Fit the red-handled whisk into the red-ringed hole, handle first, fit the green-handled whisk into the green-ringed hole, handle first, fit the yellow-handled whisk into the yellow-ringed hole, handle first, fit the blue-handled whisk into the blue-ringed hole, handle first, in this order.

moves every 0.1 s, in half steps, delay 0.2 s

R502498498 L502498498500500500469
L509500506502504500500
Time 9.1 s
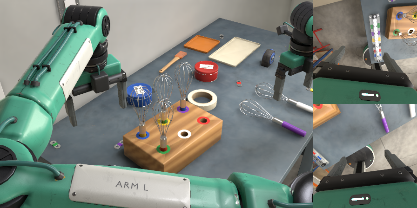C536 R595646463501600500586500551110e684603482 L466627415500600500586500552110e452583323

L519504517504512501500
L529508527508522502500
L539510535510530500500
L542510540512532501500
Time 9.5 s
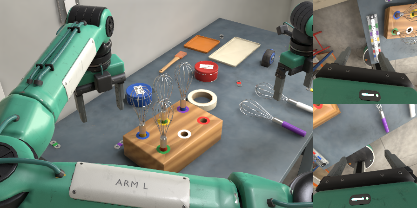C536 R595646463501600500586499551110e684603482 L468628417500600502589499546079e452583324

L544512543514534501500
L544512543514534501500
L544512541512534501500e503502533
L544512541513534499500e503502531
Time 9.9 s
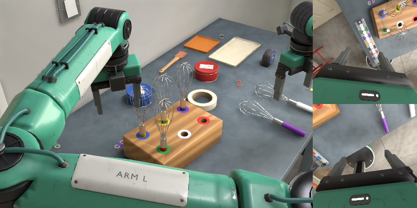C536 R595646463501600500586499551110e684603482 L477630426501599511597496523079e452584330

L544510541513534499500e504506536
L544510541512532501500e504508536
L544510541514532501500
L544512541514534501500
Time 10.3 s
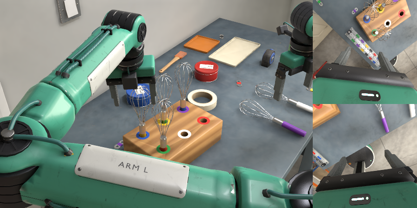C536 R595646463501600500586499551110e684603482 L486633436505598519600495497079e452585336

L544512541514534501500
L544512541512534501500
L542510540512532501500
L538508533510526500500e507508532
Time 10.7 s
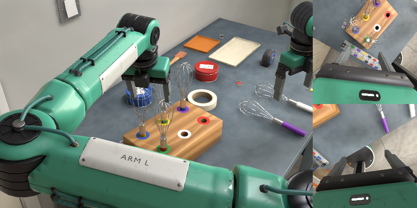C536 R595646463501600500586499551110e684603482 L496636445510596527596498472079e453588343

L528506523508518500500e505502522
L518502512504512499500
hold
hold
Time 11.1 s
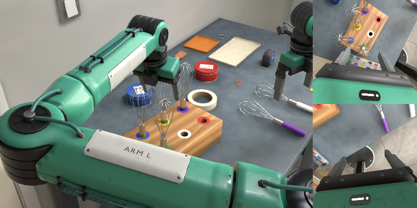C536 R595646463501600500586499551110e684603482 L503638452515594531589500455079e455589350

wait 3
L501498496
hold
hold
L503502497
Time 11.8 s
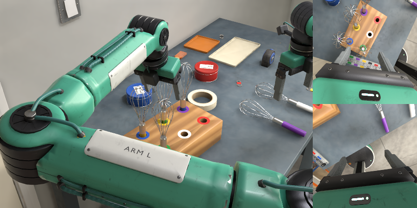C536 R595646463501600500586499551110e684603482 L503638452516594531589500454079e455589350

L502524498
L502550500
L502572500
L502584498
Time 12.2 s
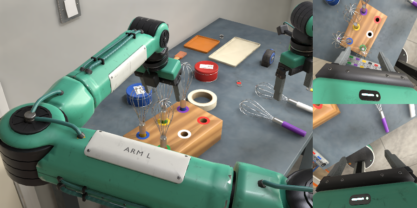C536 R595646463501600500586499551110e684603482 L503642452516594531589500454079e455592351

L500572498
L500550498e500520502
L502524498e501504504
Le501502504
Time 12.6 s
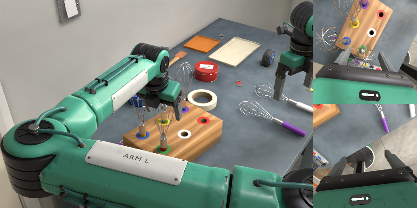C536 R595646463501600500586499551110e684603482 L504657452516594530589500454079e454598351

L500498498
R500500498
hold
hold
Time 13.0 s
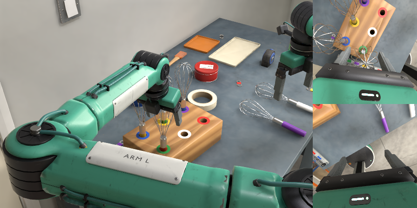C536 R595646463501600500586499551110e684603482 L504660452516594531589500454079e454599351

L502498498500500498460
L502498498500500498460
L500498498500500500460
L500498498502500500460
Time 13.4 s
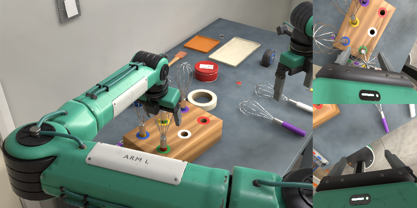C536 R595646463501600500586499551110e684603482 L504661452517594531589499454061e454599351

L500498498502500500490
L500498498500500500490
L500486498500500502490
L502464498
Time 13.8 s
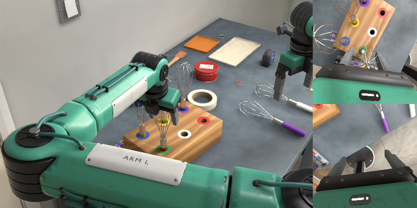C536 R595646463501600500586499551110e684603482 L504661452517593531589500454061e454599351

L502438498
L501420496
L502408498500500500500e503462503
L504408501e506456508
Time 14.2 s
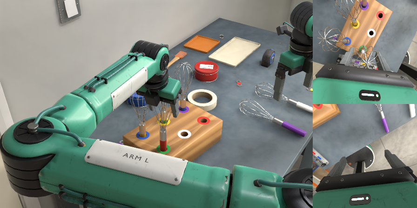C536 R595646463501600500586499551110e684603482 L504649452516594531589500454061e454595350

L519422517
L545452539
L563482559
L569500567e538490584
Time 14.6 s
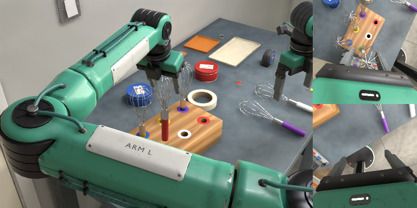C536 R595646463501600500586499551110e684603482 L506634455516594531589500454061e456588352

L571510567
L571510565
L569512565
L568512564e554504578
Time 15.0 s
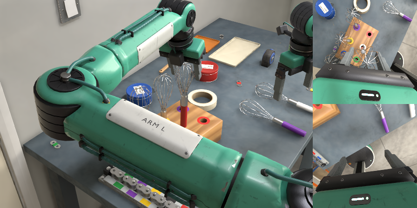C536 R595646463501600500586499551110e684603482 L521635469516594530589499454061e464586370

L558512554e549502564
L541506538
L524502520
hold
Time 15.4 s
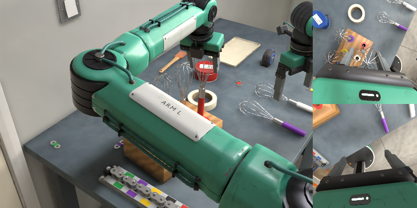C536 R595646463501600500586500551110e684603482 L535638483516594530589500454061e475586386

L500498498500500500500
hold
hold
L498510498
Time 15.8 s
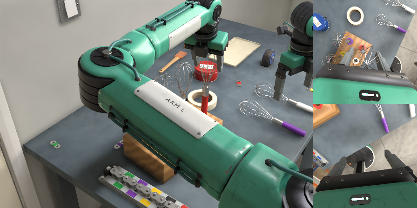C536 R595646463501600500586499551110e684603482 L537638485516594530589500454061e478587389

L498524498500500498500
L498530498
L498532498
L500544498
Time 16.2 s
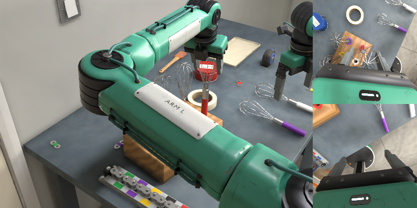C536 R595646463501600500586500551110e684603482 L537642485517594530589499454061e477588389

L500556498e501528504
L500560498e501530504
L499554496e501530504
L499542496e503522505
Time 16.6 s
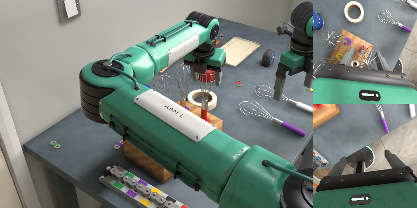C536 R595646463501600500586500551110e684603482 L537652485517594530589499454061e477594390

L501526496
L500508498
hold
hold
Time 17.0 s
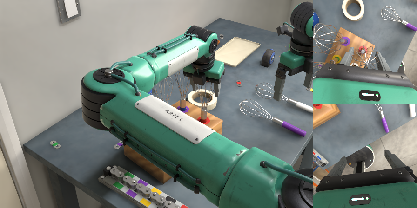C536 R595646463501600500586500551110e684603482 L537661485517594531589499454061e477598390

hold
L501500496500500500518
hold
hold
hold
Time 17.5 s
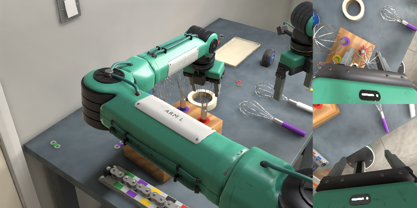C536 R595646463501600500586500551110e684603482 L537661485517594531589499454079e477598390

hold
L498498498
hold
hold
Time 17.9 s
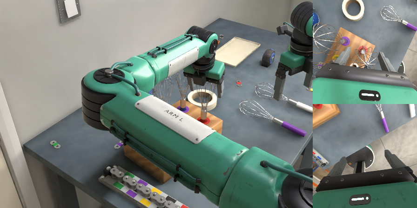C536 R595646463501600500586500551110e684603482 L537661485517594530589499454079e477598390

hold
L500494498
L500476498
L501454496
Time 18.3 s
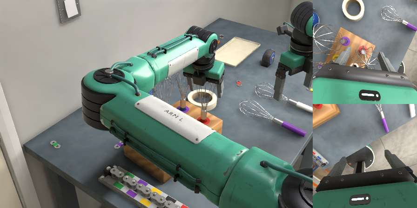C536 R595646463501600500586500551110e684603482 L537661485517594530589499454079e477598390

L499432496
L491420496
L462430498e491468486
L433452497
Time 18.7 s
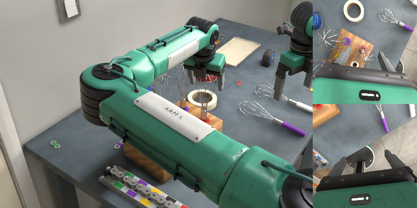C536 R595646463501600500586500551110e684603482 L537652485517594531589499454079e477594390

L415470495
L407482495
L411488496502500500500
L419488496e481500473
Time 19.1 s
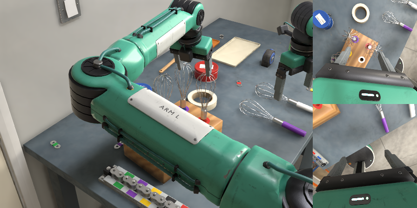C536 R595646463501600500586500551110e684603482 L522641485517594531589499454079e471590383

L437490496
L458492497
L480498498
L494498499
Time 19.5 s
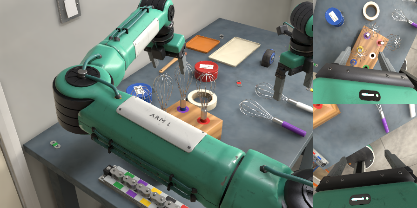C536 R595646463501600500586499551110e684603482 L507639485517593531589499454079e468590378

hold
hold
L500524498
L500554498
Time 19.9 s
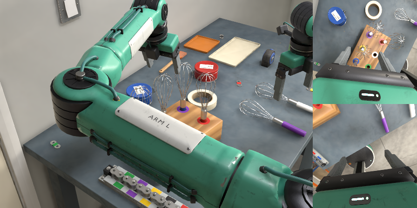C536 R595646463501600500586500551110e684603482 L504639485517594531589500454079e468590378

L500576498
L501582496e500538502
L501570496e503530507
L500548498
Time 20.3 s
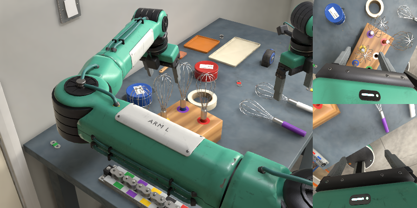C536 R595646463501600500586500551110e684603482 L504649485516594531589500454079e467596378

L500524498
L501508496
hold
hold
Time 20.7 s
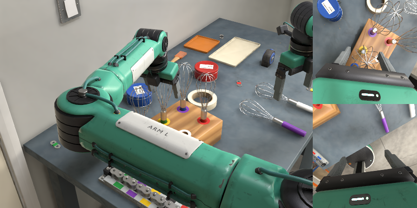C536 R595646463501600500586500551110e684603482 L504661485516594531589500454079e467601378

L500498498500500500460
L500498498500500500460
L500498498500500500460
L500498498500500500490
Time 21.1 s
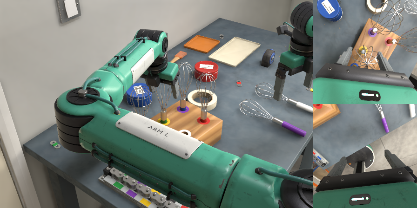C536 R595646463501600500586500551110e684603482 L504661485516594531589500454061e467601378

L500494498500500500490
L501476496500500500490
L501452496
L501430496
L501418496e505462505
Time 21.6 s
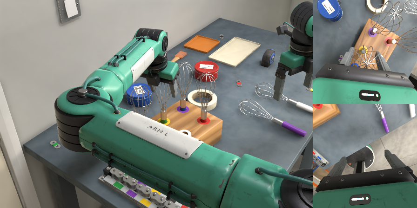C536 R595646463501600500586499551110e684603482 L504659485517594531589500454061e467600378

L501412496e505456503
L500414490
L500436463
L496462434
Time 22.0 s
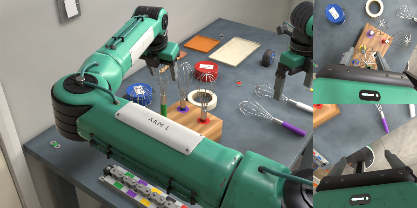C536 R595646463501600500586500551110e684603482 L504643484516594531589500454061e468592378

L495490413
L497508405e463504428
L499518405500500500500e466504425
L499518414
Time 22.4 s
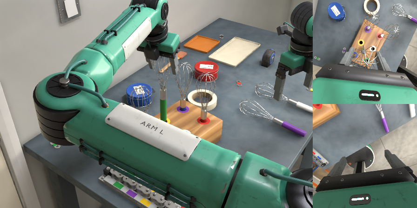C536 R595646463501600500586500551110e684603482 L504634470516594531589500454061e460589363

L499514432
L500510455
L501506476
hold
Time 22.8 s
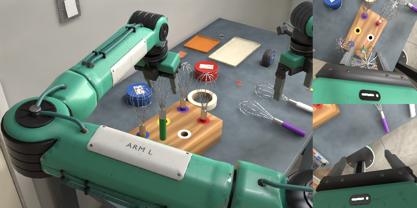C536 R595646463501600500586500551110e684603482 L503638454516593532589500454061e455590351

hold
hold
L502510498
L504524501
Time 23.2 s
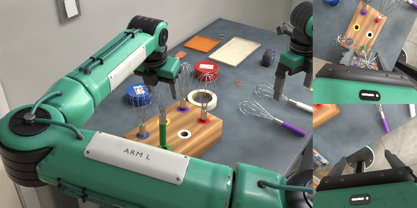C536 R595646463501600500586499551110e684603482 L503638452516594531589500454061e455590350

L502530500
L500532498
L501544496e502514509
L502556498
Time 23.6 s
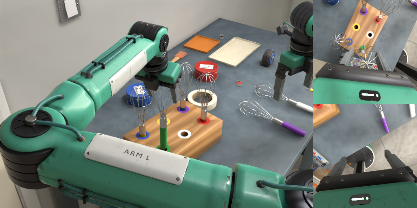C536 R595646463501600500586499551110e684603482 L503644452516594531589500454061e455593351

L502558498
L500554498
L500540498
L500524498
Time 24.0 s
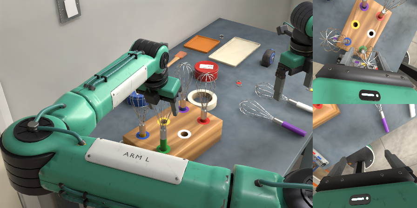C536 R595646463501600500586499551110e684603482 L504656452516594531589500454061e454598351

L500510498
hold
hold
L500498498498500500518
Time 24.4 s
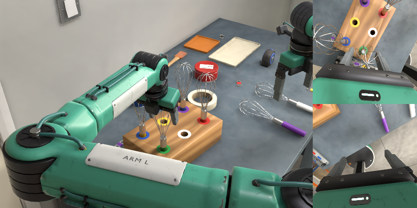C536 R595646463501600500586499551110e684603482 L503661452516594531589500454061e454600351

hold
L502498498
hold
hold
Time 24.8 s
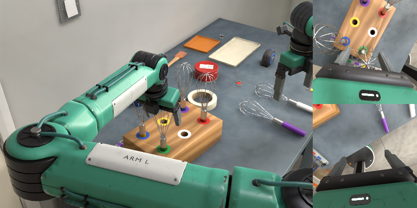C536 R595646463501600500586499551110e684603482 L503661452517594530589499454079e454600351

hold
hold
hold
L500472498
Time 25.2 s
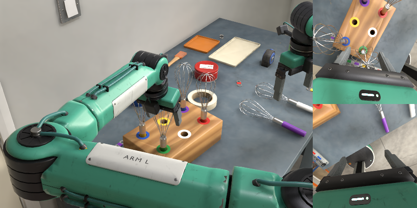C536 R595646463501600500586499551110e684603482 L504661452517594530589499454079e455600352

L500444498
L500418498e502462500
L498406502502506500500e505456505
L487422511500518500500
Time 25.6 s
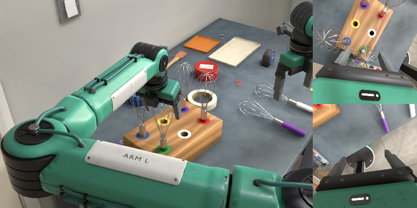C536 R595646463501600500586499551110e684603482 L503650452517594531589499454079e455595351

L476452523500530500500
L471478530500536500500
L471494530500538500500
L471498528502538500500
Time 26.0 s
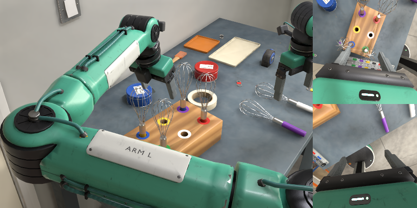C536 R595646463501600500586499551110e684603482 L500639456521594528580500440079e455591353

L471496528502538500500
L471496528500536500500
L473498527500534500500
L479498520502526500500
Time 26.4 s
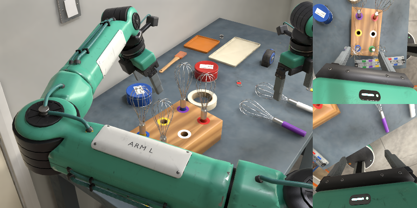C536 R595646463501600500586499551110e684603482 L492638464529594520557500418079e458594361

L487498513502518500500e511500523
L493498505e507496514
hold
hold
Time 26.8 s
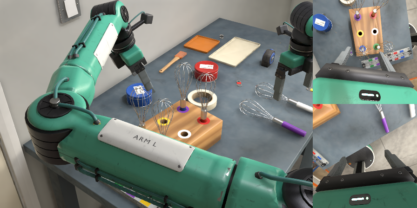C536 R595646463501600500586499551110e684603482 L489638468532593516545500411079e460594366

hold
L500526498
L500554498500500502500
L501576496
L500582498e501534504
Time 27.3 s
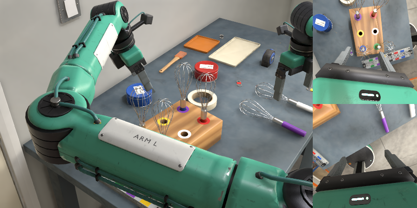C536 R595646463501600500586499551110e684603482 L488641468532593516545500411079e460596366

L500572498
L500550498
L501526496
hold
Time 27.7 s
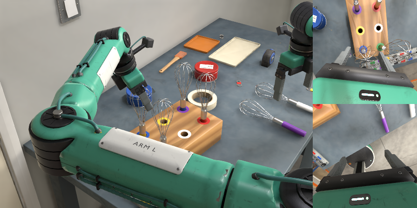C536 R595646463501600500586499551110e684603482 L488657467531594516545500411079e460603366

hold
hold
hold
L502498498500500500460
L502498498500500500460
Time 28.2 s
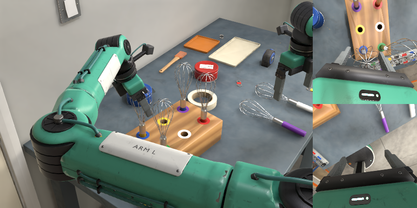C536 R595646463501600500586499551110e684603482 L488661467531594516545500411079e460604365

L500498498500500500460
L500498498500500500460
L500494498500500500490
L500476498500500500490
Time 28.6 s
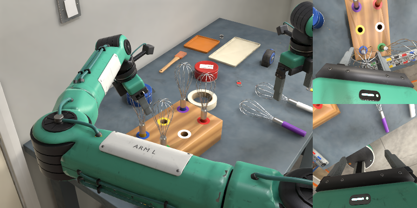C536 R595646463501600500586499551110e684603482 L488661467531594516545500411061e460604366

L500452498500500500490
L503430497
L503416497e503464505
L502408498e505456505
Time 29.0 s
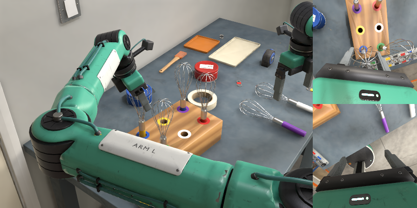C536 R595646463501600500586499551110e684603482 L488656467531594516545500411061e460603366

L507414504e511458517
L529442525
L551474548
L563502559
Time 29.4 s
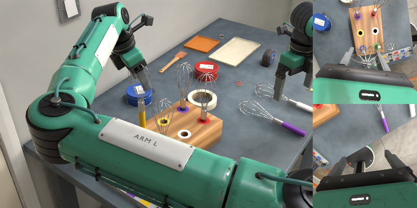C536 R595646463501600500586499551110e684603482 L489638468531594516545500411061e461594366

L563516557
L548516544e533506546
L533510528e525502534
L514504509
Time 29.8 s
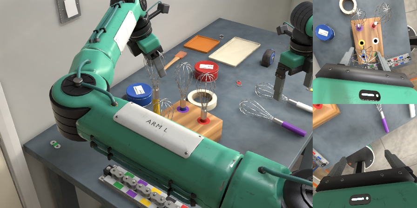C536 R595646463501600500586499551110e684603482 L501637480531594515545499411061e468593379

L504502499
hold
hold
L500510498
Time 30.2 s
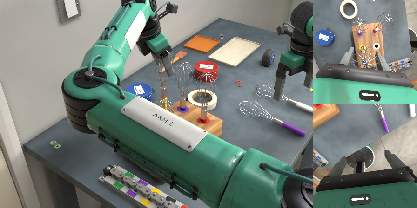C536 R595646463501600500586500551110e684603482 L505639484531594516545500411061e471593383

L500522500
L500530500
L500532498
L501544496
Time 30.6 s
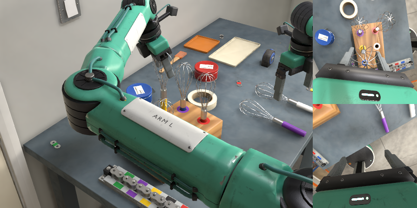C536 R595646463501600500586500551110e684603482 L505642484531594516545500411061e471596383

L501556496e502528502
L500560498e503524505
L498554498
L500540498
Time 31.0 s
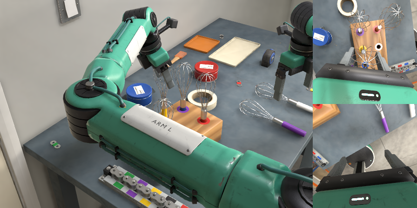C536 R595646463501600500586500551110e684603482 L505651484531594516545500411061e471600383

L500522498
L501510496
hold
hold
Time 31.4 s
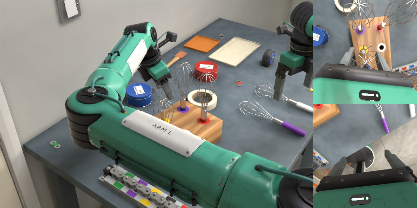C536 R595646463501600500586500551110e684603482 L505661484531594516545500411061e471604383

L500498498
L500498498500500500518
hold
hold
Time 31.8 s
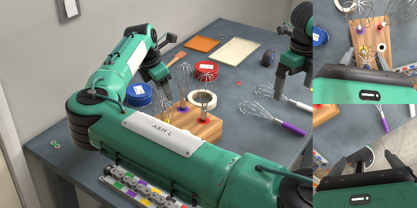C536 R595646463501600500586500551110e684603482 L505661484531594516545500411061e471604383

hold
hold
hold
hold
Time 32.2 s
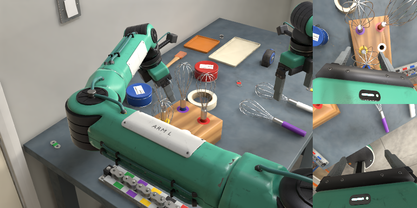C536 R595646463501600500586500551110e684603482 L505661484531594516545500411079e471604383

hold
L500478498
L500452498
L502426498
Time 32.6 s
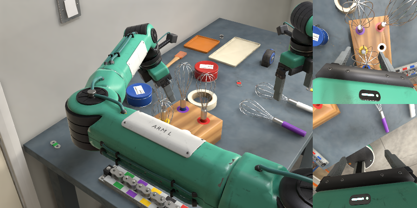C536 R595646463501600500586500551110e684603482 L505661484531594516545500411079e471604383

L508416502
L529428525e529460533
L551450546
L561470557
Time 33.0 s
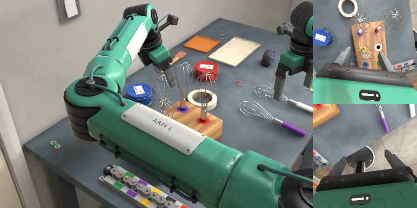C536 R595646463501600500586499551110e684603482 L508644486531594516545500411079e473596386

L559482556
L548488544
L531492525
L514494509
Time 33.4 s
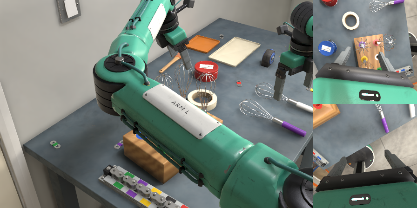C536 R595646463501600500586500551110e684603482 L519640497531594515545500411079e483594396

L502496500
hold
hold
L500526498
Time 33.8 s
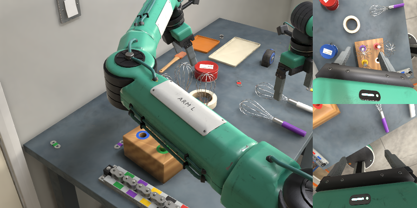C536 R595646463501600500586500551110e684603482 L522639500531594516545500411079e487594399

L499554496e501524504
L499574496
L498580498
L499574496
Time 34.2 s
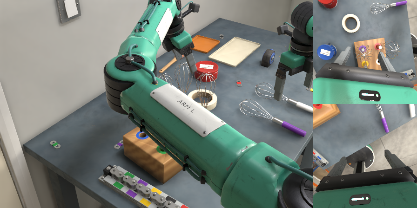C536 R595646463501600500586500551110e684603482 L522647500531594516545500411079e487596399

L498552498
L499524496
hold
hold
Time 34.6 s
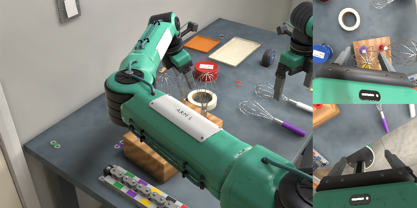C536 R595646463501600500586500551110e684603482 L522661500531594516545500411079e487604399

hold
L500498498
hold
L500498498500500500460
L499498496500500500460
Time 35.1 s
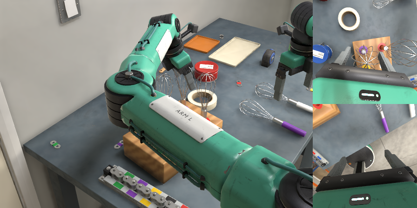C536 R595646463501600500586500551110e684603482 L522661500531594516545500411079e487605399

L499498496500500500460
L499498496500500500460
L500498498500500500490
L500498498500500500490
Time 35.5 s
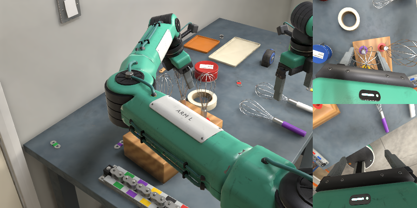C536 R595646463501600500586500551110e684603482 L522661500531594516545500411061e487605399

L501484496500500500490
L501460496e503478503
L499434496e503466503
L499414496e507458506
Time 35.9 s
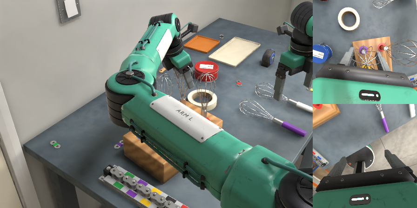C536 R595646463501600500586500551110e684603482 L522660500531594515545500411061e487605399

L501406494e509456506
L502404490e506452499
L505420468e487462485
L511448435e458478460
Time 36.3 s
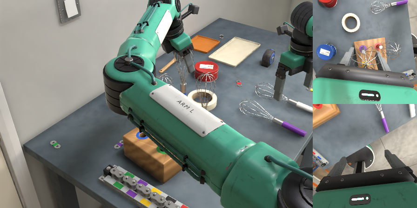C536 R595646463501600500586500551110e684603482 L522641500531594516545500411061e487592399

L505474407e436492436
L486488396e432498427
L465498400e435504424
L444502410e441508423
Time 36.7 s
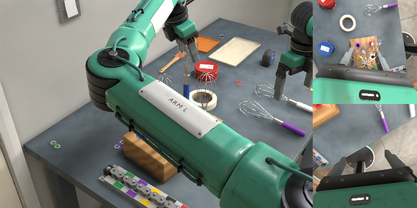C536 R595646463500600500586500551110e684603482 L523632488531594516545501411061e478589390

L426506426e451510427
L413512448500500500500
L407520469
L406526489
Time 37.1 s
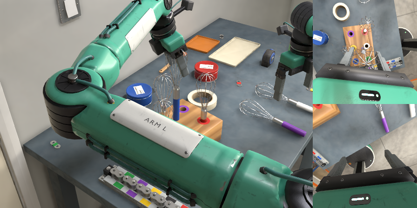C536 R595646463501600500586500551110e684603482 L510632468531594516545500411061e463590370

L418524500
L441518505
L468508505
L489502502
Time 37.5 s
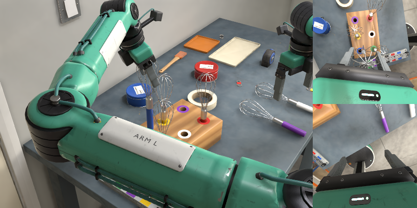C536 R595646463501600500586499551110e684603482 L493637466531594516545500411061e460594366

hold
hold
hold
L502512498e503502507
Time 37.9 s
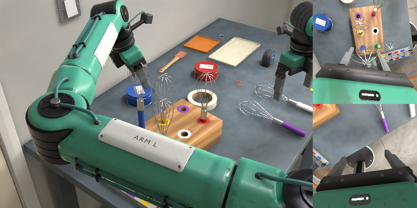C536 R595646463501600500586499551110e684603482 L488638467531594516545500411061e460595366

L504524499e503504507
L502528498
L501532496
L501544496
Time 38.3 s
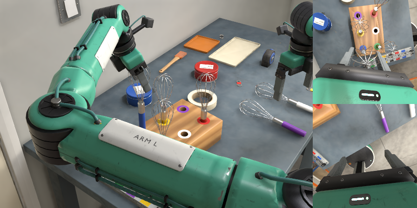C536 R595646463501600500586499551110e684603482 L489642468531594516545500411061e460595366

L500554498
L502560498
L502554498
L500540498
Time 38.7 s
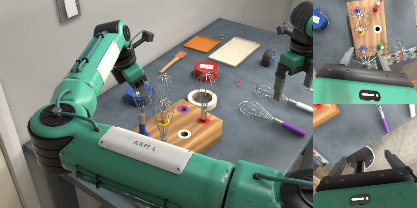C536 R595646463501600500586499551110e684603482 L488655467531594516545500411061e460602366

L500524498
L502510498
Le503496505
hold
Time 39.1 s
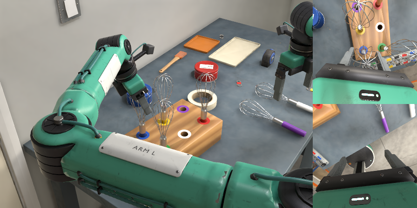C536 R595646463501600500586499551110e684603482 L488661467531594516545500411061e460605366

hold
hold
hold
L500500498500500500518
hold
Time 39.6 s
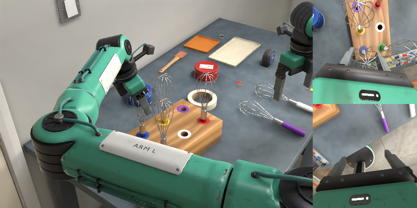C536 R595646463501600500586499551110e684602482 L489661467531594516545501411061e460604366

hold
hold
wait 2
L501472496
L501446496
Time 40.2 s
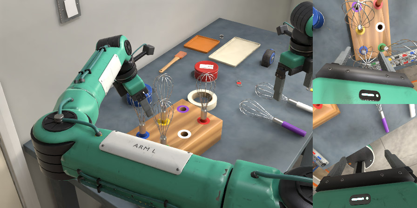C536 R595646463501600500586499551110e684602482 L489661468531594516545500411079e460604366

L503420497
L504410493e503460507
L511414470e494456482
L522430439
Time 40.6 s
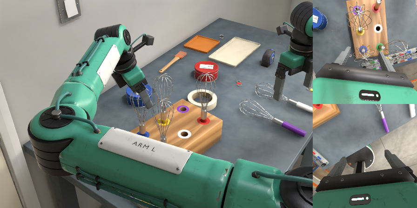C536 R595646463501600500586499551110e684602482 L489649467531594516545501411079e460598365

L529452416
L532468405500500500500
L533480401
L534480403e481494428
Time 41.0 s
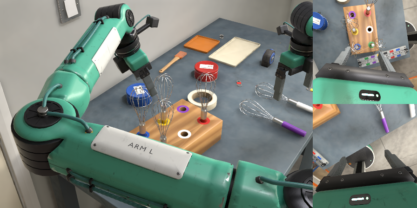C536 R595646463500600500586500551110e684603482 L493636457530594516545501411079e456593356

L536482404498500500500e485490429
L532482411e488494434
L524486428e493498449
L517490451
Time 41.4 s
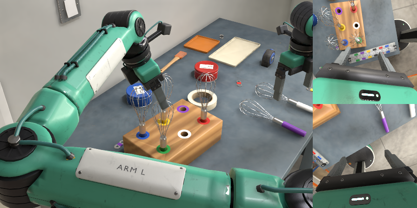C536 R595646463501600500586500551110e684603482 L500632436530594517546501411079e452592339

L510496476
L504498493
L502500498
hold
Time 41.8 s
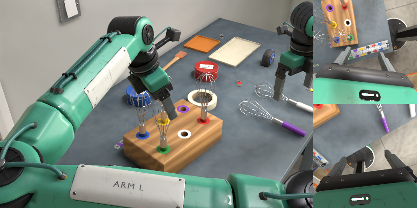C536 R595646463501600500586499551110e684603482 L503630425530594516545501411079e451591331

hold
hold
hold
hold
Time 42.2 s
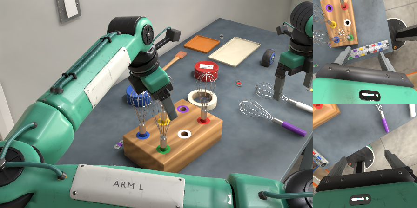C536 R595646463501600500586499551110e684603482 L503630425531594516545500411079e451591331

hold
hold
hold
hold
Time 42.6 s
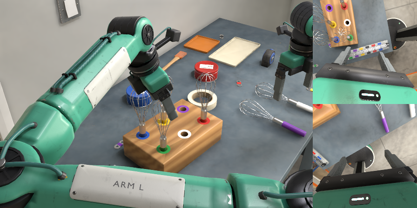C536 R595646463501600500586499551110e684603482 L503630425531594516545500411079e451591331

hold
hold
hold
hold
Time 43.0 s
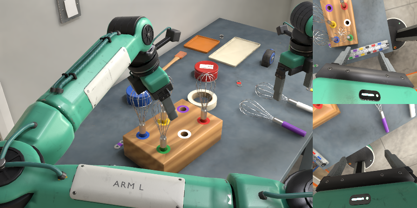C536 R595646463501600500586499551110e684603482 L503630425531594516545500411079e451591331

done
